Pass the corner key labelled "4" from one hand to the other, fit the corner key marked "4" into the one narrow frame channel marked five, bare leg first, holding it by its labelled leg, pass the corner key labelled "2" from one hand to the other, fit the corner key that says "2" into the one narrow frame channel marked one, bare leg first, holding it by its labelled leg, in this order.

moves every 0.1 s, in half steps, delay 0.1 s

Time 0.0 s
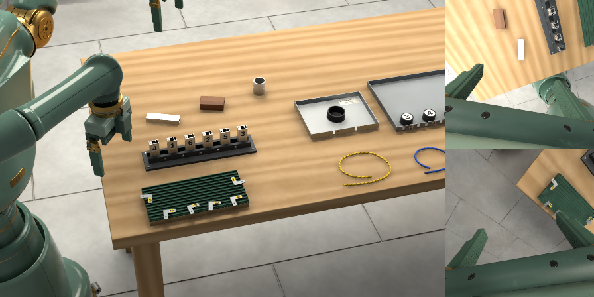C542 R441771542500600500539500592110e390721491 L466755655500600499461499408110e406702696

hold
R500504500 L500504500
R500514500e501508498 L500514500e508522506
R500528500e505520496 L501526498e510540507
R501540498e507532493 L503538500e510552507
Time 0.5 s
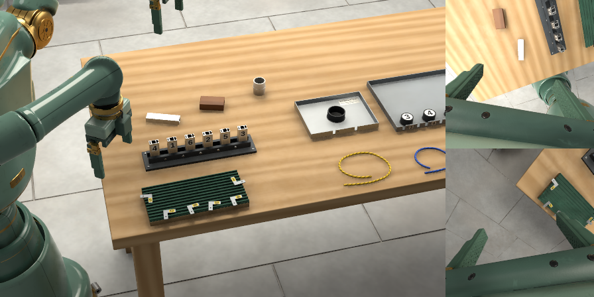C542 R441775543500600500539500592110e391724490 L466759654500600499461499408110e407706697

R503548500502500501500e510538492 L503548500502500501500e515562510
R500554500e512542489 L501556498e520570514
R500548500e511542491 L504554498500500503500e519562508
R500540500e511538491 L510550497500500503500e519548497
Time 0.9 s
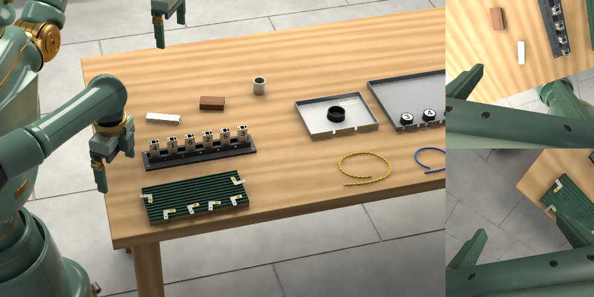C542 R442786542499600501538500592110e393732488 L467770654499600500461499408110e411720699

R498536499e511538491 L511548495502500504500e520542492
R498536499e511538491 L512550494504500505500e522540489
R500540500e513540492 L513556495503500507500e525542488
R500542500e513540492 L515558493501500506500e525544488
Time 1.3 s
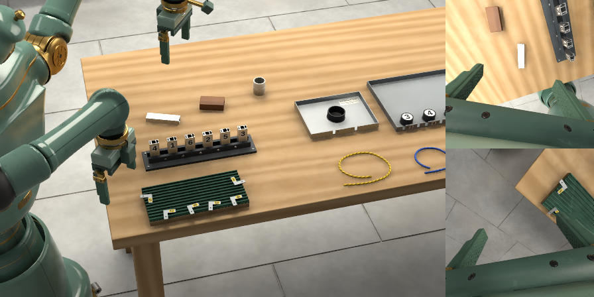C542 R442794542499600501539500592110e395741486 L470782653495600502461500408110e416729697

R499538502e513540492 L515556493501500506500e524544490
R497538500e514540490 L512554494502500504500e525544488
R497538500e514540490 L513554495504500505500e525544488
R497542500e514542490 L515560493503500507500e529546486
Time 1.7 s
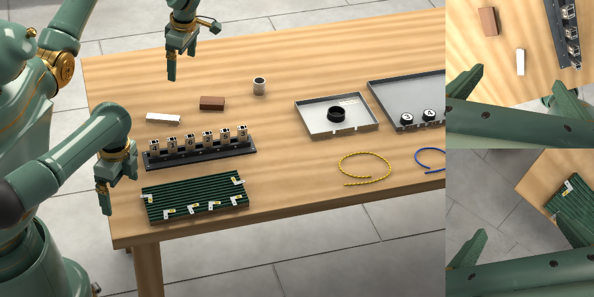C542 R442802542499600501538500592110e397747484 L473793652492600503461500408110e420737695

R497542500e514542490 L517562493503500507500e531546487
R497536500e514538490 L513556495503500507500e527544489
R497522500498500499500e512530494 L508540496e517538490
R496510502e507518497 L504522498e506526495
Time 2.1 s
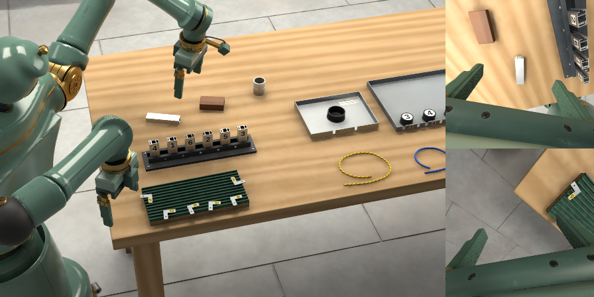C542 R441811542500600500539500592110e401758482 L476806650487599505461499408110e427748692

Le501510498
L497498500
hold
hold
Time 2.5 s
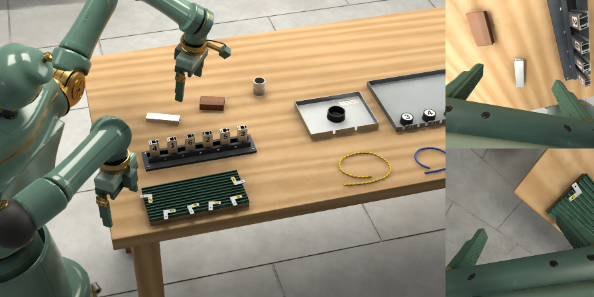C542 R441811543500600500539500592110e401758482 L476807650487599505461499408110e427749692

hold
R501500506504506501460 L501498498498498499460
R502502514511512505460 L506494495494496498460
R509508526519522511460 L512490489487494494460
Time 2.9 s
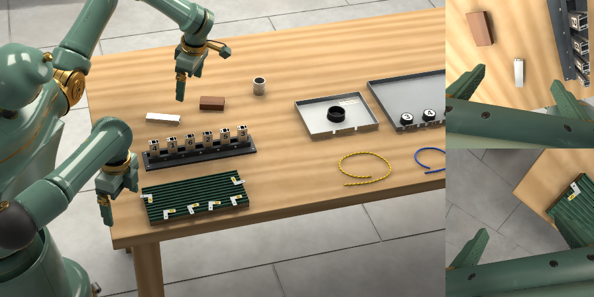C542 R441811544498600504543497590074e402760481 L477806649487599503463498407074e427750692

R514512536526532516460 L516488484482490490460
R518512547532540520460 L521484480476488488460
R522510552537546524479 L525482478473486486489
R526508550539550528500 L528480478473484486500
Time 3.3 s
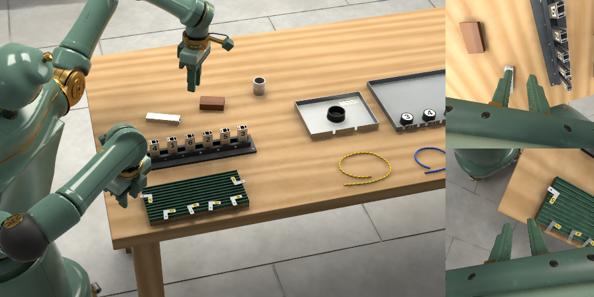C542 R445814553488595528567487573014e407770481 L482803646496599486470486406024e426754696

R530504548538550529500 L526478477473484486500
R532502545536550532500 L526478477473486486500
R533500540535550534500 L528478478473486486500
R536500535534548536500 L528480478474484484500e502544521
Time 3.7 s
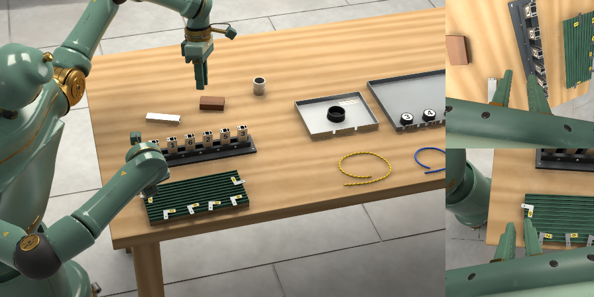C542 R452814563483580557591491540014e411784481 L488799641508594467478470407024e425760700

R540498530534548536500 L526478477473484483500e502548521
R543498525532546537500 L528476478471486485500
R547498520532546542500 L527476480471486485500
R550500516531546543500 L527476480473484486500
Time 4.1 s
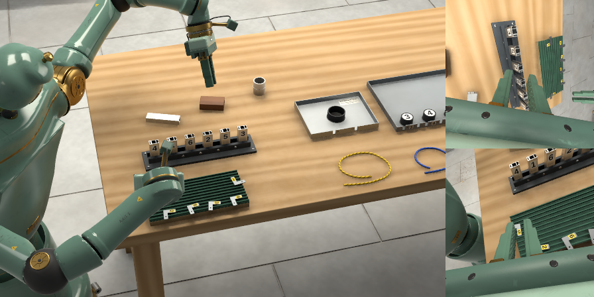C542 R462814568486559579599515506014e412796483 L494794636523584451484453413024e426770704

R551500511529544542500 L527476480473484486500
R553502505531542543500 L528474478471484485500
R553506501530540545500 L527474480471486485500
R555510495531540546500 L527474482474486484500
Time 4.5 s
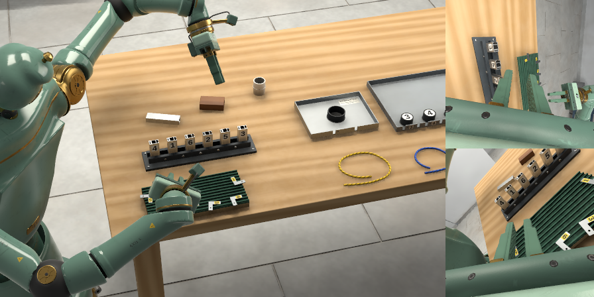C542 R472814570495540591589544486014e412804484 L499790632536571440488440421024e426777706

R556512490531540546500 L527474482474484484500
R556516483530538548500 L527474480471484485500
R557520479530536548500 L525474481471486485500
R556526476530536548500 L527472482473486486500
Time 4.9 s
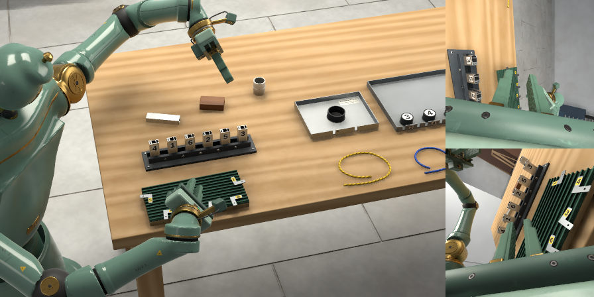C542 R486818566514517598557579478014e411817487 L506784628551552431489425435024e431794705

R554532472532536549500 L527472482473484486500
R553534466532534549500 L526472484474484484500
R551540465530534548500 L525474486474486484500
R546538473526528540500 L521476488476488488500
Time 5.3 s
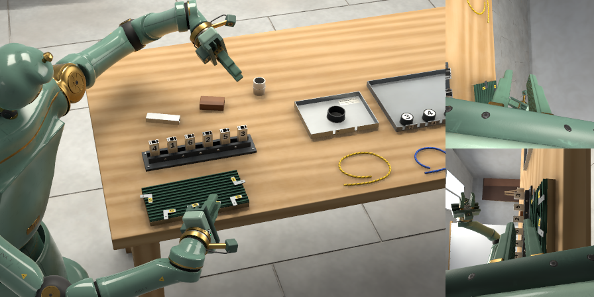C542 R498826560534504594519598489014e408825489 L512778624564532430487415449024e434802703

R539536483521522532500 L514480490480490491500
R531528497514516522500 L509486494486494492500
R523520509506510512500 L505492496493496495500
R512512514
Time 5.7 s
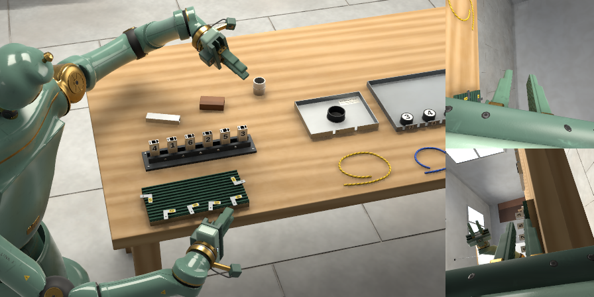C542 R505832558545501589500600499014e409828494 L515775623569522431486411458024e435806702

R505504511502502501500 L500498500
R501500506
hold
L497498500
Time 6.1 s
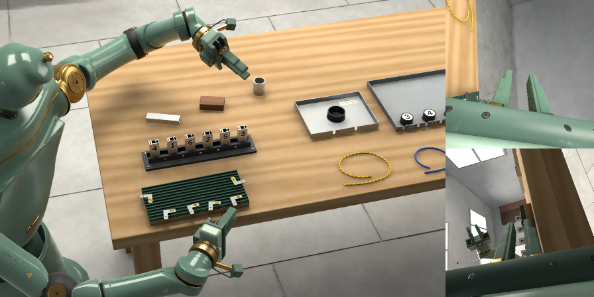C542 R506833560546500589499600500014e410829495 L515775622569522431485411458024e435806702

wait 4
R497496500 L497498500
hold
hold
hold
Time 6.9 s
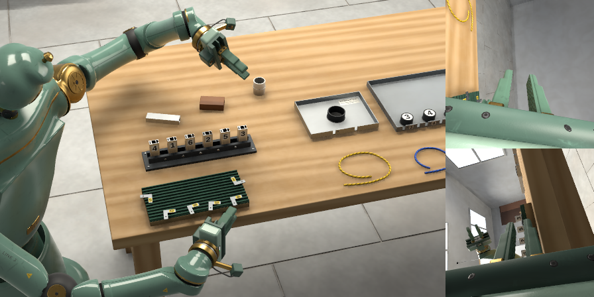C542 R505833560546500589500600500014e410829495 L515775623569522431485411458024e435806702

R502500504
R503500510
R506500516
R508500520
R508500523
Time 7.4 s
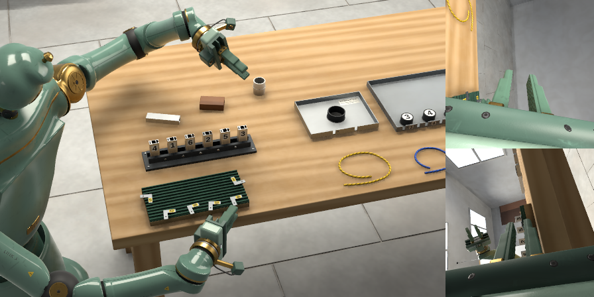C542 R507833562545500589500600500014e411828498 L515775623569522431485411458024e435806702

R507500525500498497500
R506500519
R505500511500500500500
hold
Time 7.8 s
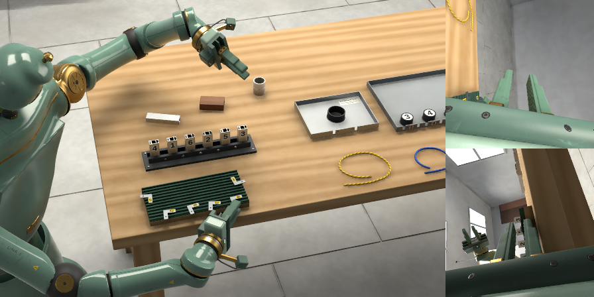C542 R508833567545500590501600500014e413828502 L515775623569522431485411458024e435806702

R499498502
R499498502500500500486
hold
hold
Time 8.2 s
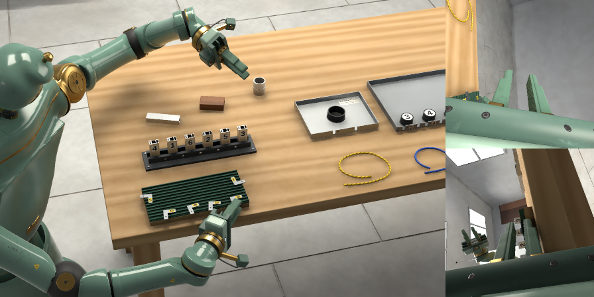C542 R509833567545500589500600500001e413828502 L515775623569522431485411458024e435806702

hold
hold
hold
R498492499 L497498493498502499500
R498482499 L494500484498504499500
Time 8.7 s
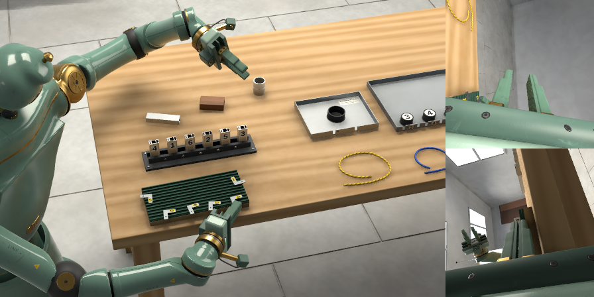C542 R509833567545500589500600500001e413827502 L515775622569521430485410458024e435806702

R500468500 L489502470500506500500
R499454502 L485504458500510500500
R497438500502502497500 L483506447500514500500
R499424502506504495500 L481508436500516500500
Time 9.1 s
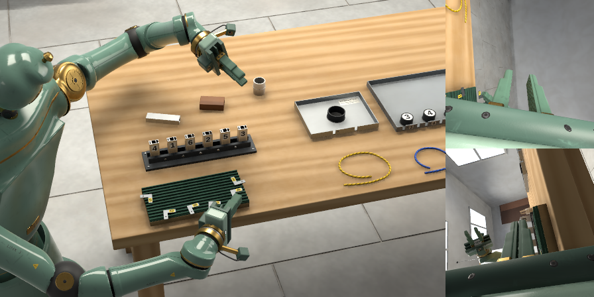C542 R508824567545499589501600501001e413824499 L512777613564521426482411459024e438805700

R499414504515508493500 L479508429500518500500
R497406508522512489500 L477508428500518500500
R496400509530516482500 L478508431500518500500
R496396509535518478500 L479508432500518500500
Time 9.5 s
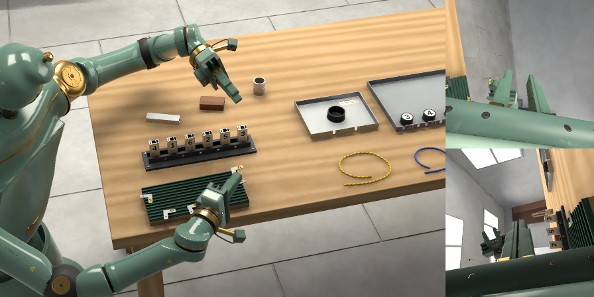C542 R508804568552482584510598515001e413825498 L508779598553522418477411461024e447810691

R497406508535518478500 L485508434498516499500
R495422507530516482500 L492508438498512499500
R497446505521512488500 L498508450500508500500
R496466502516508491500 L502506462500504500500
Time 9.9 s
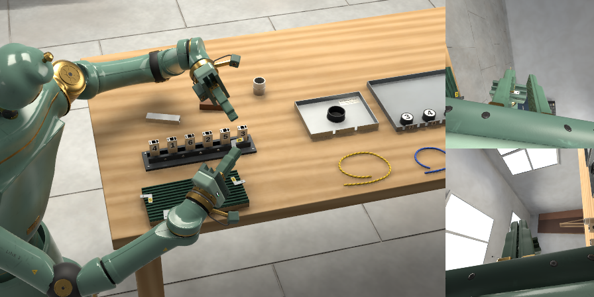C542 R508787570556459572524591533001e412831505 L506781585545521414473411464024e454814682

R497484500 L504504473
R499494502 L504502483
hold
hold
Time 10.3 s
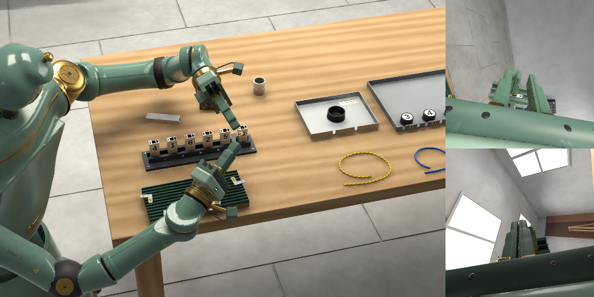C542 R508786570557455569527590536001e412833507 L507782580545521413473411464024e456815678

R497498500
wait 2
L501500498
L505502493
L506502487
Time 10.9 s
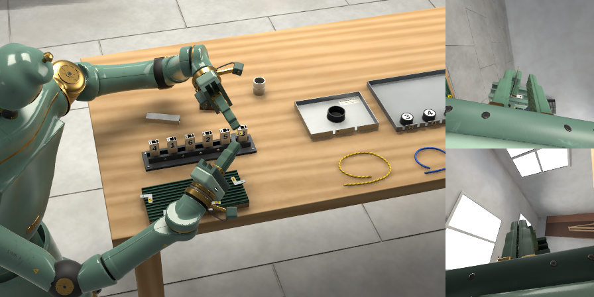C542 R508785570557455569527590536001e412833507 L508782580545521413473411464024e457816677

L510504482
L511506481
L511506481
L508504486
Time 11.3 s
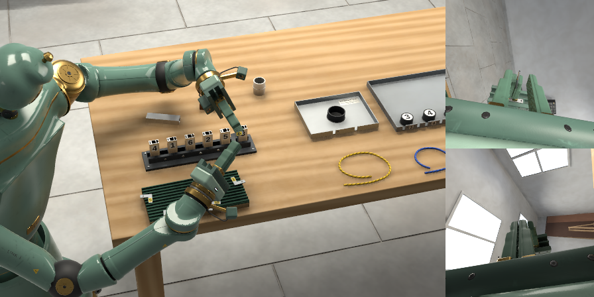C542 R508785570557455569527590536001e412833507 L510783576545521413473411464024e459817673

L504502491
hold
hold
L497498500498500499476
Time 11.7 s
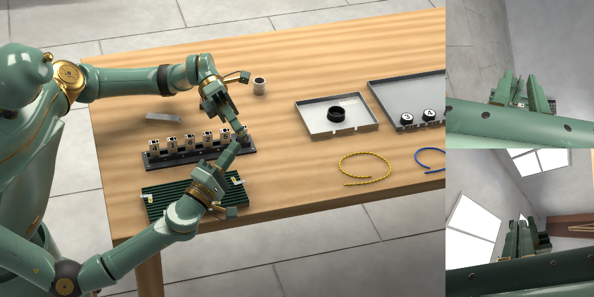C542 R508785570557455569527590536001e412833507 L511784575545521413473411464024e459817672

hold
L500498500500500500500
hold
hold
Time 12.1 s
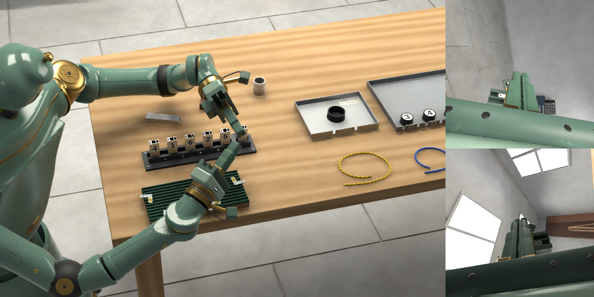C542 R508786570557456569527590536001e412833507 L511784574545521413473410465001e459818672

hold
R497498500500500500520
hold
L497498500
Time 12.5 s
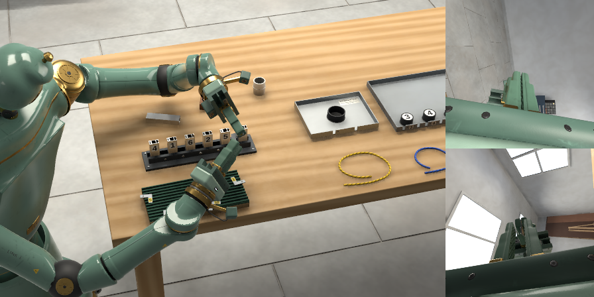C542 R508785570557456569527590536021e412833507 L511784575545521413473410465001e459818672

hold
R497500498
R489504495
R481510489
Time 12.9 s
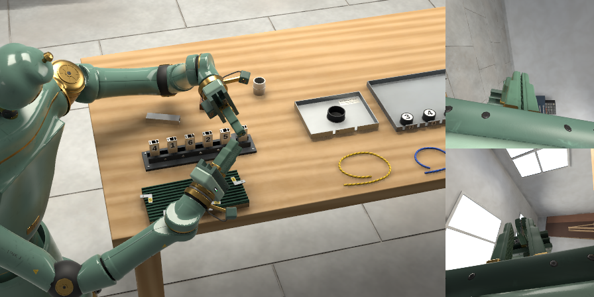C542 R507786569557456569527590536021e411833506 L511784575545521413473410465001e459818672

R468516483498498499500 L499500502501502498500
R459518479495496494500 L495502507507504497500
R453522477489494488500 L492508514513510495500
R453520480479488481500 L489514526522518489500e494486515
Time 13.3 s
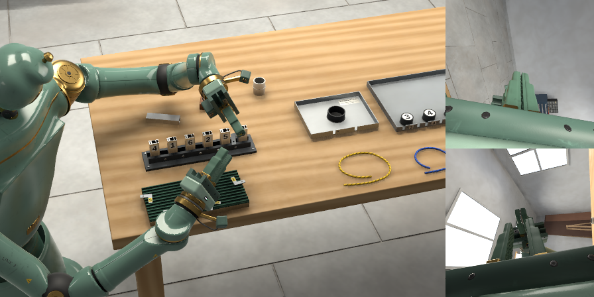C542 R499790565554456572530590532021e406838500 L510785576542524413470413461001e459816674

R457520482471482472500 L487524540532526486500e493480520
R460518487465478466500 L484530547541534483500e497470522
R462518488460476463500 L484532555545538480500e499468519
R463518486459476461500 L483532559548540480500e501466513
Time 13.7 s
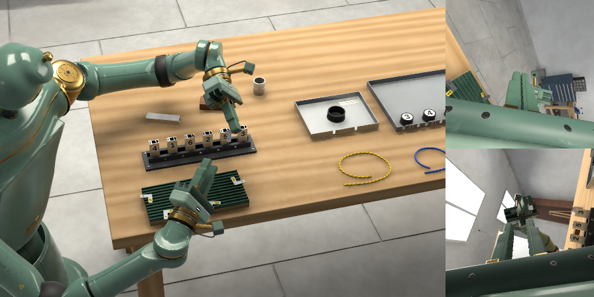C542 R491795562534466588547587516021e405834493 L508791586526544414449431449001e458811678

R463518486458476459500 L481532562549540478500e501466508
R463520486458476459500 L481534562549540478500
R464520485457474460500 L484534562548540480500
R465522483457474460500 L485532563550538481500
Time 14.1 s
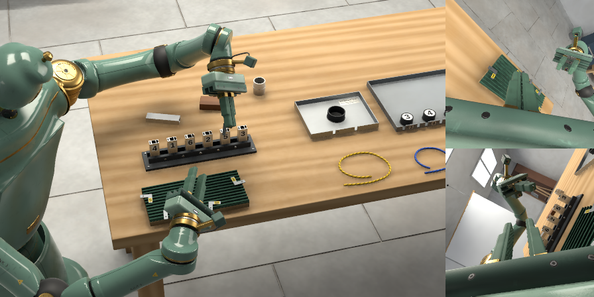C542 R484799559513485598567574503021e408826489 L504797597513566426427456448001e458806680

R468520483457476460500 L486532566551538479500
R468520483459476461500 L486532566549538478500
R468520483459478464500 L488532562545536480500
R474518484466480469500 L489534554540532484500
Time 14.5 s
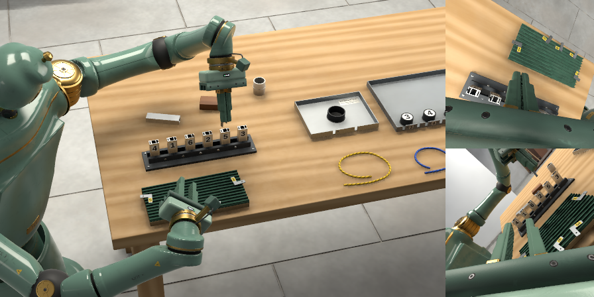C542 R477805555495518598587549496021e411811484 L501805612507588453408488464001e457799682

R479512488473484476500 L491534540531524487500
R486508492481490485500 L495534528521516490500
R492504497491494491500 L497534515512508496500
L498526506506502499500
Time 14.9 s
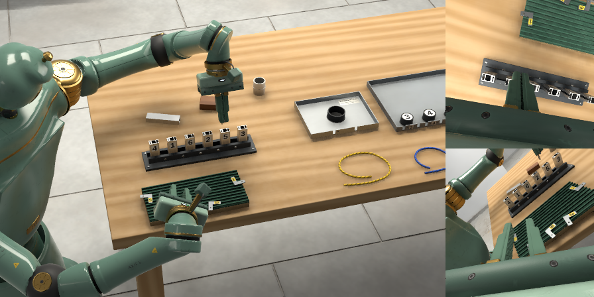C542 R474807553490532594593536497021e411806483 L500813619508594467403499476001e456800684

R498498499498500499500 L499518502
L499508502
L497502500
hold
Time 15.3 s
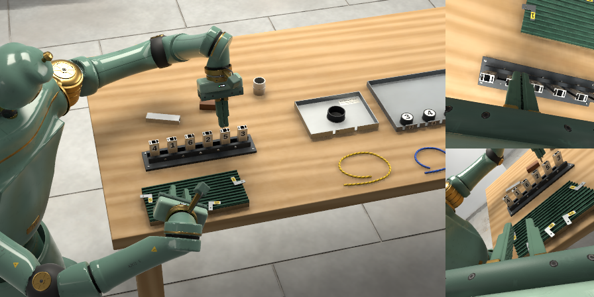C542 R474807553490533594593536497021e411805482 L500815619508594468403500476001e455801684

hold
L500498500
hold
L498500499
L497504498498502499500
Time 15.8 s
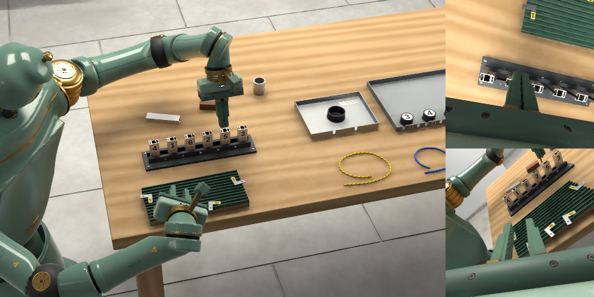C542 R474807553490533594593536497021e411805482 L500815619508594468403500475001e455801684

L497506498
L497508498
L498506499
L498506499
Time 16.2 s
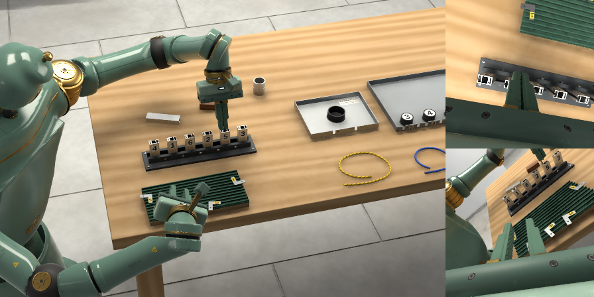C542 R474807553490533594593536497021e411805482 L500817618508594467403500476001e455802684

L497504500
L499504502
R500500500 L500502500
hold
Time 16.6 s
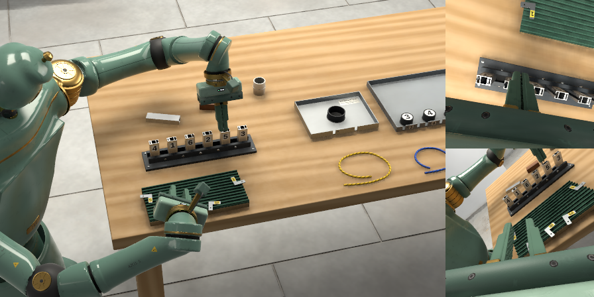C542 R474807553490533594593536497021e411806482 L500818618508594467403500476001e455803685

hold
L500500500
L500504500
L500510500
L500514500
L500516500
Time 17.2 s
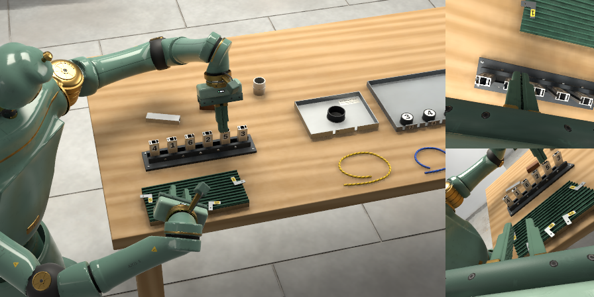C542 R474807553490533594593536497021e411805482 L500820618508594467403500476001e454804685

L500514500e498514499
L500512500
L500508500
hold
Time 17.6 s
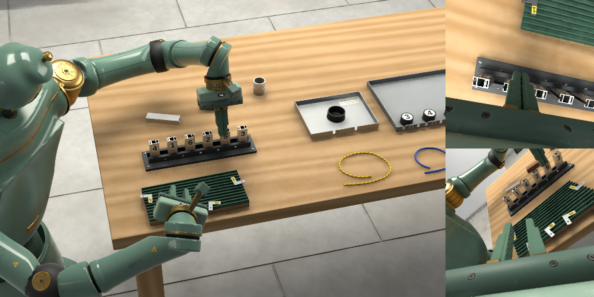C542 R474807553490533594593536497021e411805482 L500822618508594467403500476001e454805685

hold
hold
L500504500500500500523
hold
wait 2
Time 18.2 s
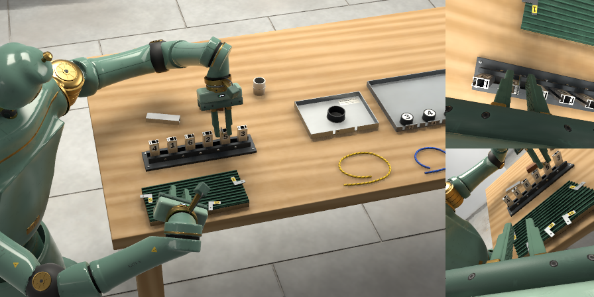C542 R474807553490533594593536497021e411806482 L500823618508594467403500476024e454806685

L497490500
L498482503
L497468505
L496450509
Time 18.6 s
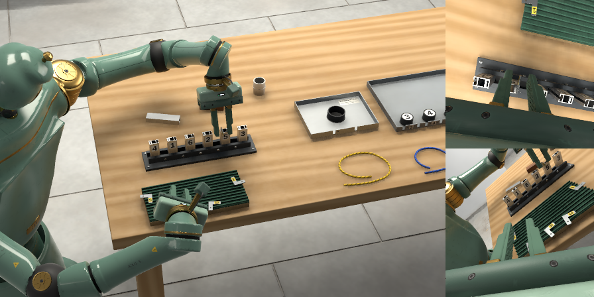C542 R474807553490533594593536497021e411806482 L500821619508594467403500476024e454804685

L496436512
L496434512
L496442509
L495460507
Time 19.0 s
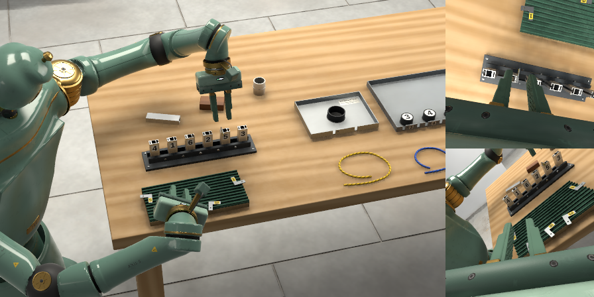C542 R474807553490533594593536497021e411805482 L499808621508594467403500476024e455796684

L498478503
L499490502
hold
hold
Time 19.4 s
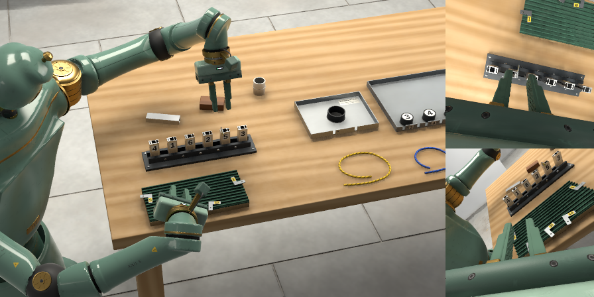C542 R474807553490533594593536497021e411806482 L499804622508594467403500476024e456795684

R496502499495498497500 L496496492498496503500
R494506498490496493500 L493490483494490505500
R490512498481492489500 L488482465489482509500
R486520495473488483500 L483476451482474515500
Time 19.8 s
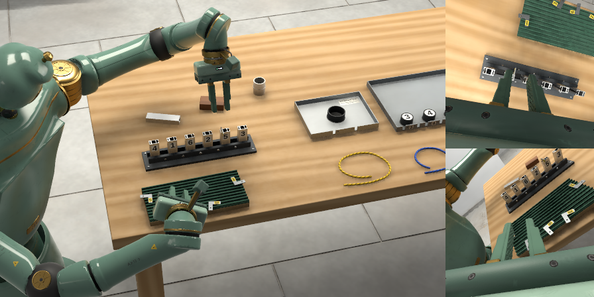C542 R473809552489541591595531498021e411803482 L498802618507593463405495469024e457794683

R481526492462484478500 L477468432477464518500
R480530491455482473500 L473464423473458520500
R478530490452480471500 L472460417471456524500e517500475
R480532491455480473500 L475462421472456522500e518502471
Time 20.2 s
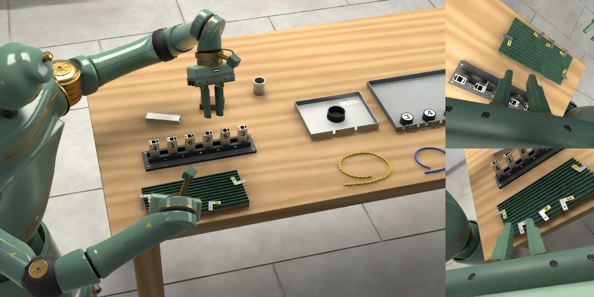C542 R469815551489568572599513503021e411795481 L493794602506586449420473446024e460792678

R483536493462484478500 L478468431476462520500e513500478
R484536499469488481500 L482472446480472515500
R488536504479492488500 L488482465486482510500
R491532506487496494500 L495488479492490504500
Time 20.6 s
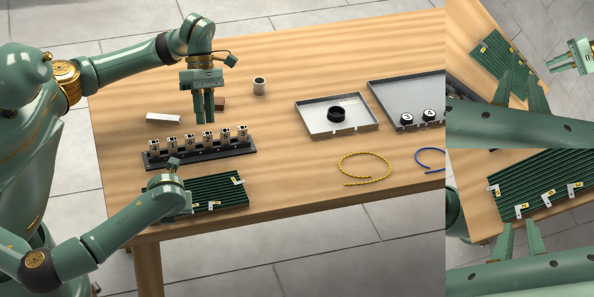C542 R466823550493584554599501511021e410791480 L489789590509579439438457434024e462792674

R494522508492498497500 L496494492496496502500
R495514507 L497496498497498500500
R497506505500500500500
hold
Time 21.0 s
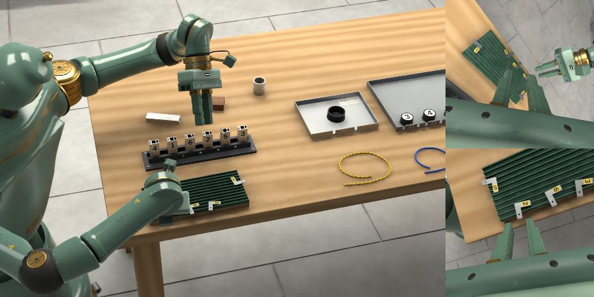C542 R465827551494586551599500512021e411792481 L489788589509578438440455434024e462792674

hold
hold
R499502502
R499508504
R498516510
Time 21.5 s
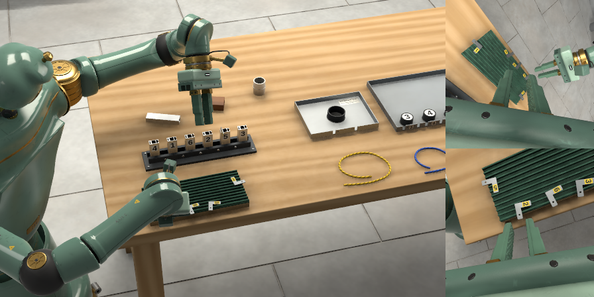C542 R465828551494586551599500512021e411792481 L489788589509578438440455434024e462792674

R497520515
R497522518500498500500
R499522516
R498518510
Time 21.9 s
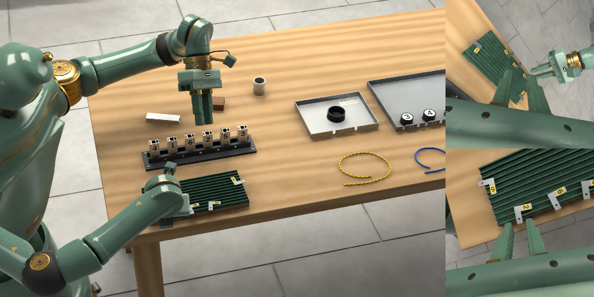C542 R465832555493586551599500513021e412795482 L489788589509578438440455434024e462792674

R497510508
R498504503
hold
hold
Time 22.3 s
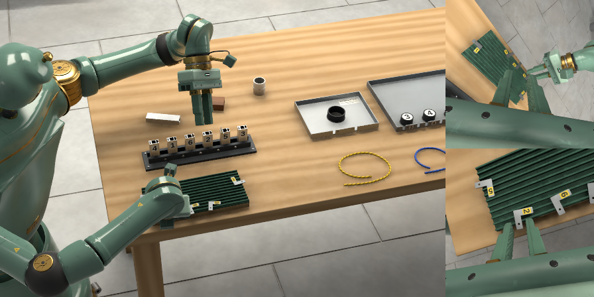C542 R464834556493586551599500513021e412796482 L489788589509578438440455434024e462792674

R499498502501500498479
hold
R500500500500500500500
R498500499
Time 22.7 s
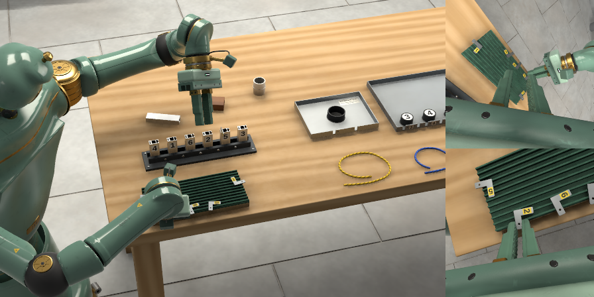C542 R465834556494585551599500513009e412796482 L489788589509578438440455434024e462792674

hold
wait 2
R500490500
R499482502 L500500500
R503468507504502498500 L499502502
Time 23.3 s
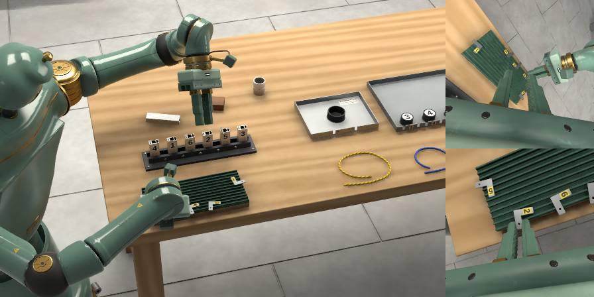C542 R465833556493586551599500513009e412795482 L489788589509578438440455434024e462792674

R506458512511506495500 L497504500
R516456523524514490500 L497506500
R524458536535522485500 L498506499
R531462546546528483500 L500506500
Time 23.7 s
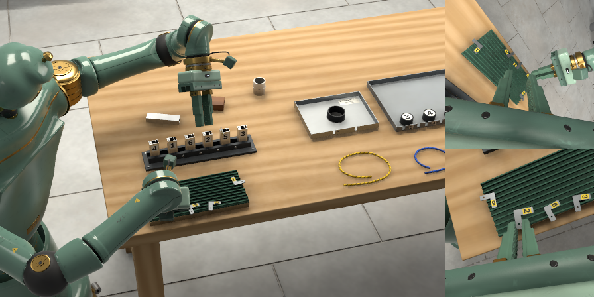C542 R467825560502579561600494505009e411798481 L489790589509578438440455434024e462793675

R536464550554532479500 L499506502
R539466552558536477500 L497506500
R539466552558536477500 L498506499
R539466549558536477500 L499506502
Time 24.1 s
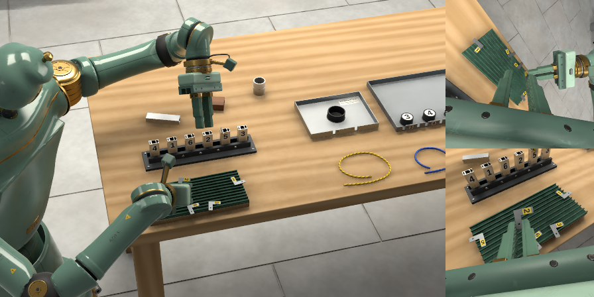C542 R474818569525554581597483481009e408812480 L489791589509578438440455434024e462794675

R537466545558536477500 L499508502
R533466540552532478500 L500510497
R528470534545528480500 L500514493
R519478525535522485500 L501518488
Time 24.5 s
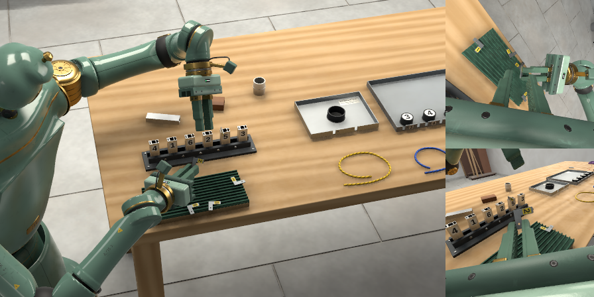C542 R483810579554509584584484448009e403835490 L489794588509578438440455434024e462795675

R511486515524514490500 L500520486
R506492509512508494500 L500516486
L499512487
L499506494
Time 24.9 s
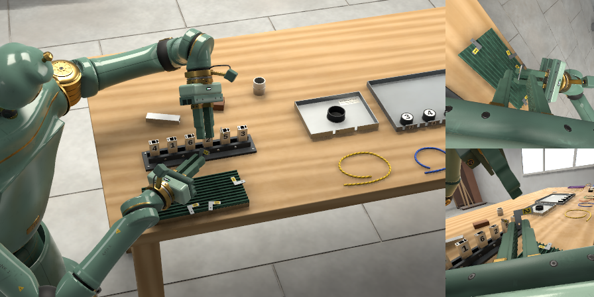C542 R486808582561493579578487438009e401841496 L490798585509578438440455434024e462797674

L498502499
hold
hold
L498500499
L501504496
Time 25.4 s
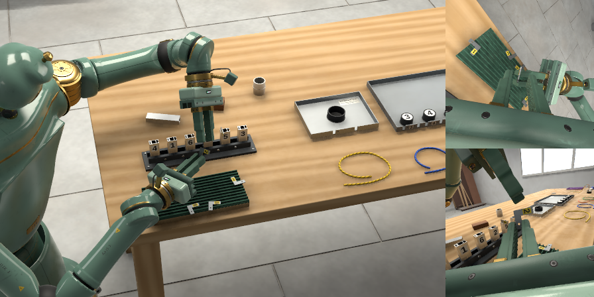C542 R486808582561493579577487438009e401841496 L489798585509578438440455434024e462798674

L501510491
L502514487
L501514484497500500500
L501514484
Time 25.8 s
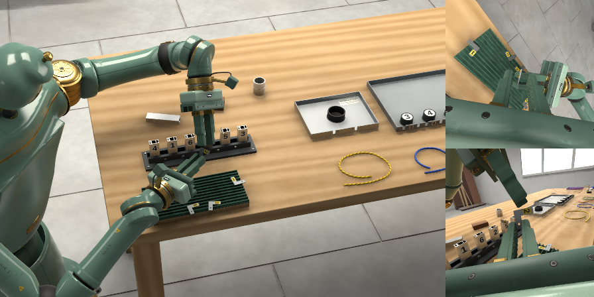C542 R486808582562493579577487438009e401841496 L490801582509578438440455434024e463800672

L502510490
L500506493
L500502497
hold
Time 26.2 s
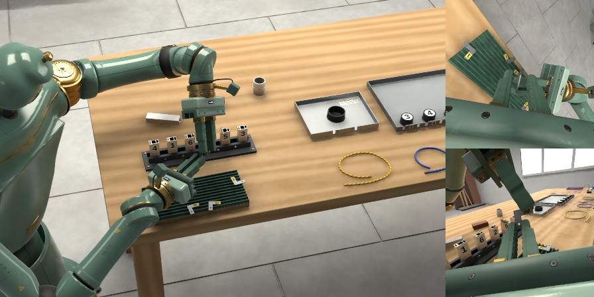C542 R486808582561493579577487438009e401841496 L491803580509577437440454434024e463801671

hold
L497498500500502500476
hold
hold
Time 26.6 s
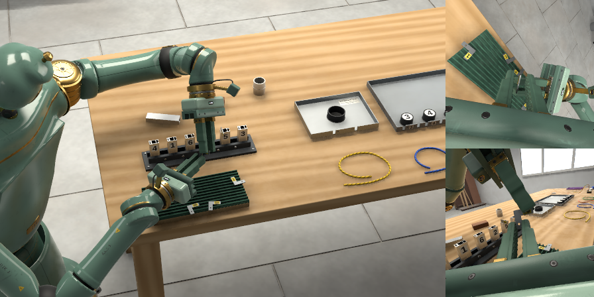C542 R486808582561493579578487438009e401841496 L491803580508577437440454435001e463801671

hold
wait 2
R500500500500500500512
hold
hold
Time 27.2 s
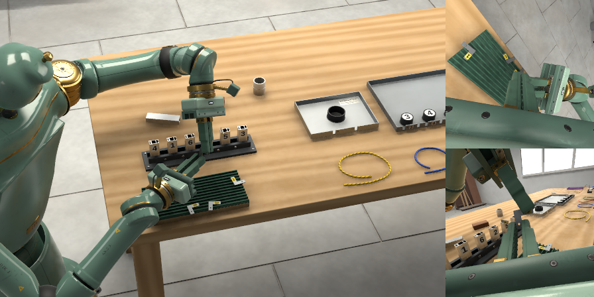C542 R486808582561493579578487438021e401841496 L491803580508577437440454435001e463801671

R497498500
R494498498
R493502493 L500500500
R487506484
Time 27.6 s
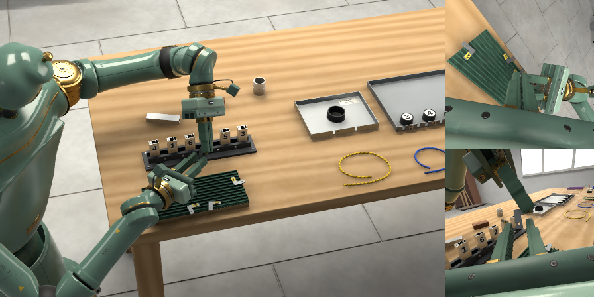C542 R485808582561493579578487438021e400842495 L491803580508577437440454435001e463801671

R480512473 L497500500
R474514467 L490498508502504497500
R474512467 L481500521507510493500
R480510473 L468504536514520488500
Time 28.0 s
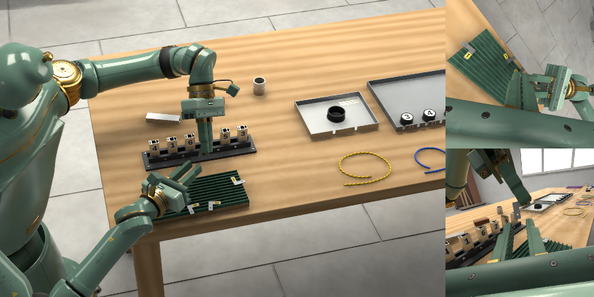C542 R481811576562493579577487438021e395844489 L489803581508578438438456436001e463800673

R485508482 L454506551519530484500
R490504490 L443508565524538480500
L436508575529544476500
L435510576529544476500
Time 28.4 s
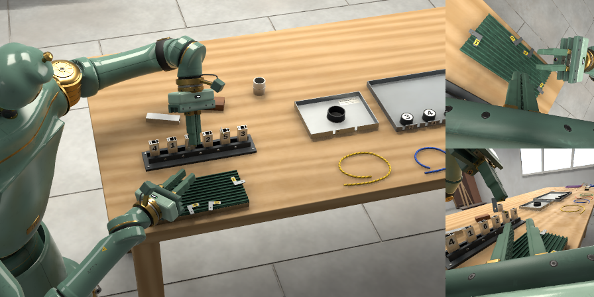C542 R478812572561493579578487438021e392844487 L479805593506585448419474447001e458797681

L437512573528542478500
L446518563524536480500
L460524547519528487500
L474528530513518492500
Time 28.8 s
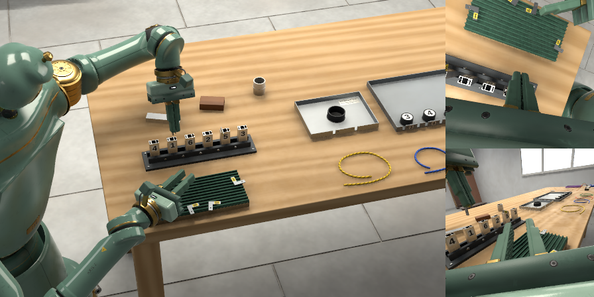C542 R478812572561493579578487438021e392844487 L468808606508592461406494467001e452795689

L486528517508510496500
L493524507
L496516502
L500508500
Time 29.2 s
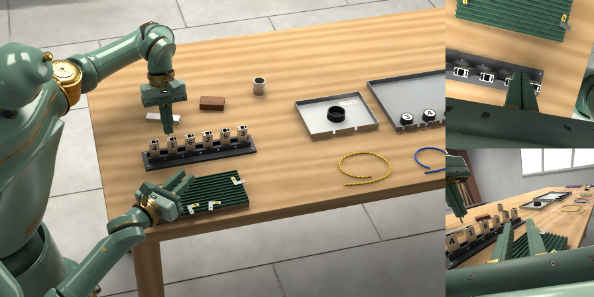C542 R478812572561493579578487438021e392844487 L465814610509594466403500476001e448796693

hold
hold
hold
L497500500
L498502499
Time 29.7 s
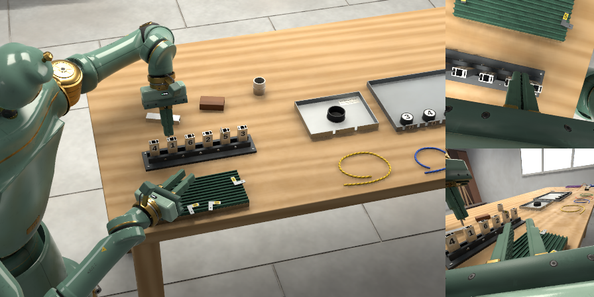C542 R478812572561493579578487438021e392844487 L465815610508594466403500476001e448796693

L498506499e502508497
L498508499499502502500
L498508499
L499508502
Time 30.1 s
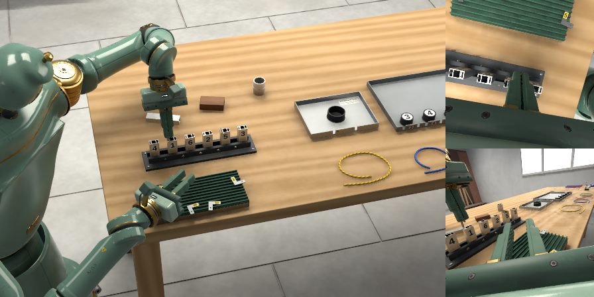C542 R478812572561493579578487438021e392844487 L465817610507594465403499477001e448797693

L499506502
L498504499
hold
hold
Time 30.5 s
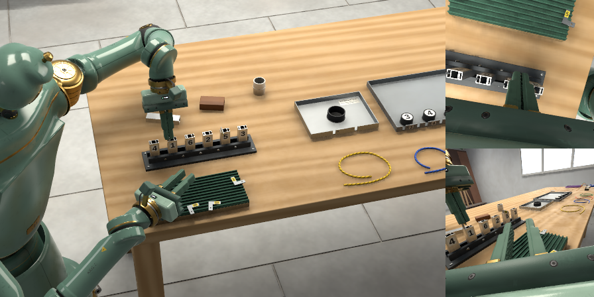C542 R478812572561493579578487438021e392844487 L465818610507594466403499477001e448798693

hold
L497502500
L497504500
L499508502
L500512500
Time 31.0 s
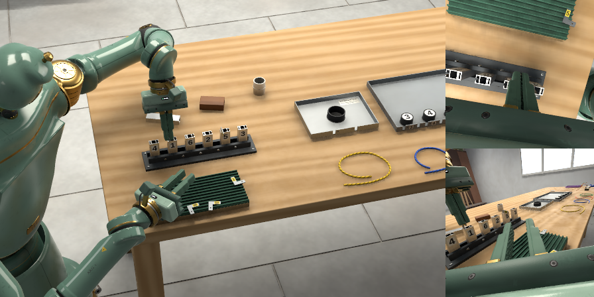C542 R478812572561493579578487438021e392844487 L465819610507594466403499477001e447798693

L498514499
L497514500
L497512500
L498508499
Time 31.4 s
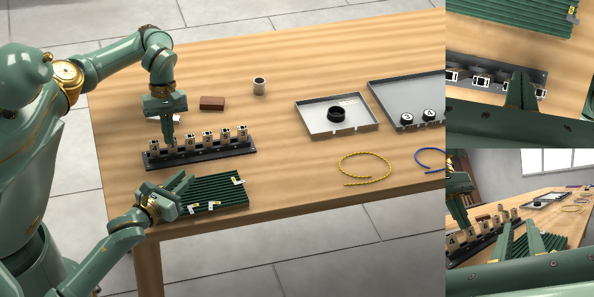C542 R478812572561493579578487438021e392844487 L465822610508594465403499477001e446799694

hold
L498504499500500500500
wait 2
L498504499500500500523
hold
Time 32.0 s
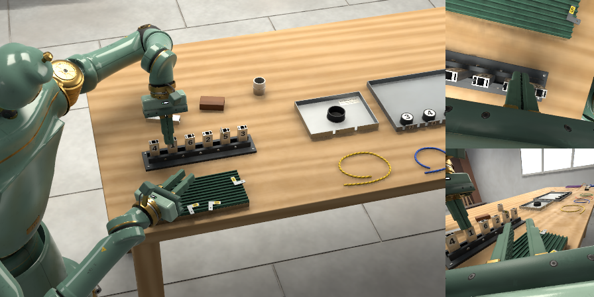C542 R478812572561493579578487438021e392844487 L465822610508593465403500476001e446799694

R500498500
hold
L499496502
L499488502
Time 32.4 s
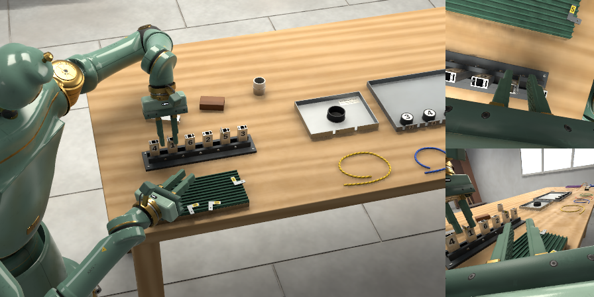C542 R478812572561493579578487438021e392844487 L465823610508593465403500476024e446799694

L498478503
L498460506
L497444508
L497432508
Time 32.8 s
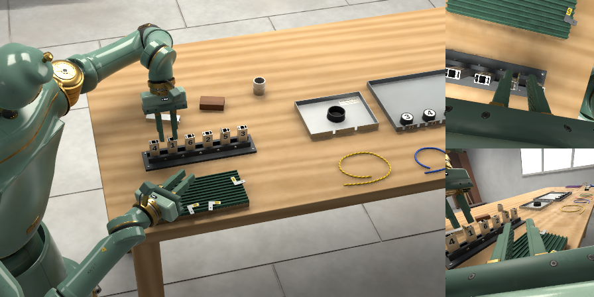C542 R478812572561493579578487438021e392844487 L465818611508593465403500476024e447798694

L498426510
L498428510
L497436508
L498454506
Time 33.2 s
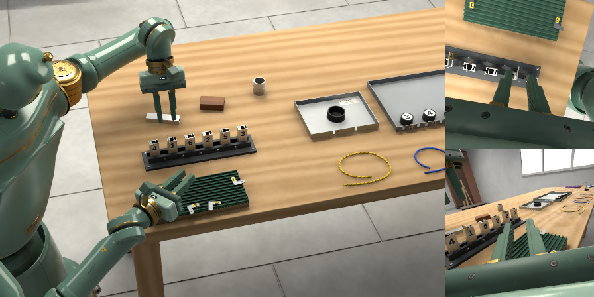C542 R478812572561493579578487438021e392844487 L464801613508593465403500477024e450790691

L498472503
hold
hold
L500498500
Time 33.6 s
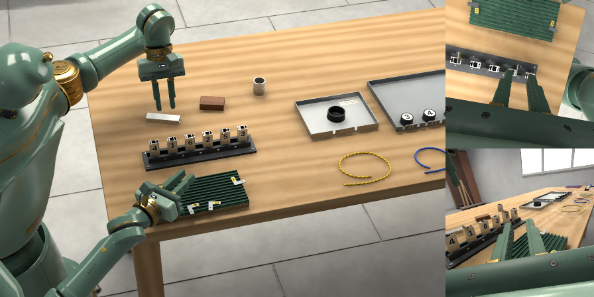C542 R478812572561493579578487438021e392844487 L464796613508593465403500477024e451788690

hold
hold
hold
hold
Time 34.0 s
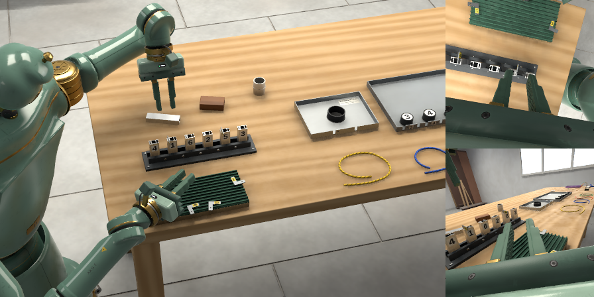C542 R478812572561493579578487438021e392844487 L464796613508593465403500477024e451788690

hold
hold
hold
hold
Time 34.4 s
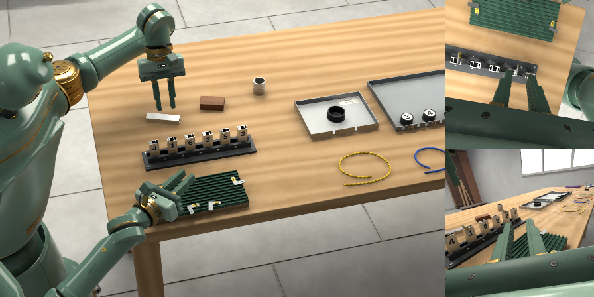C542 R478812572561493579578487438021e392844487 L464796613508593465403500477024e451788690

hold
hold
hold
hold
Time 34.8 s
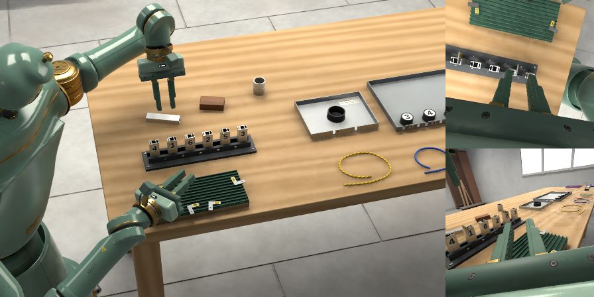C542 R478812572561493579578487438021e392844487 L464796613508593465403500477024e451788690

done
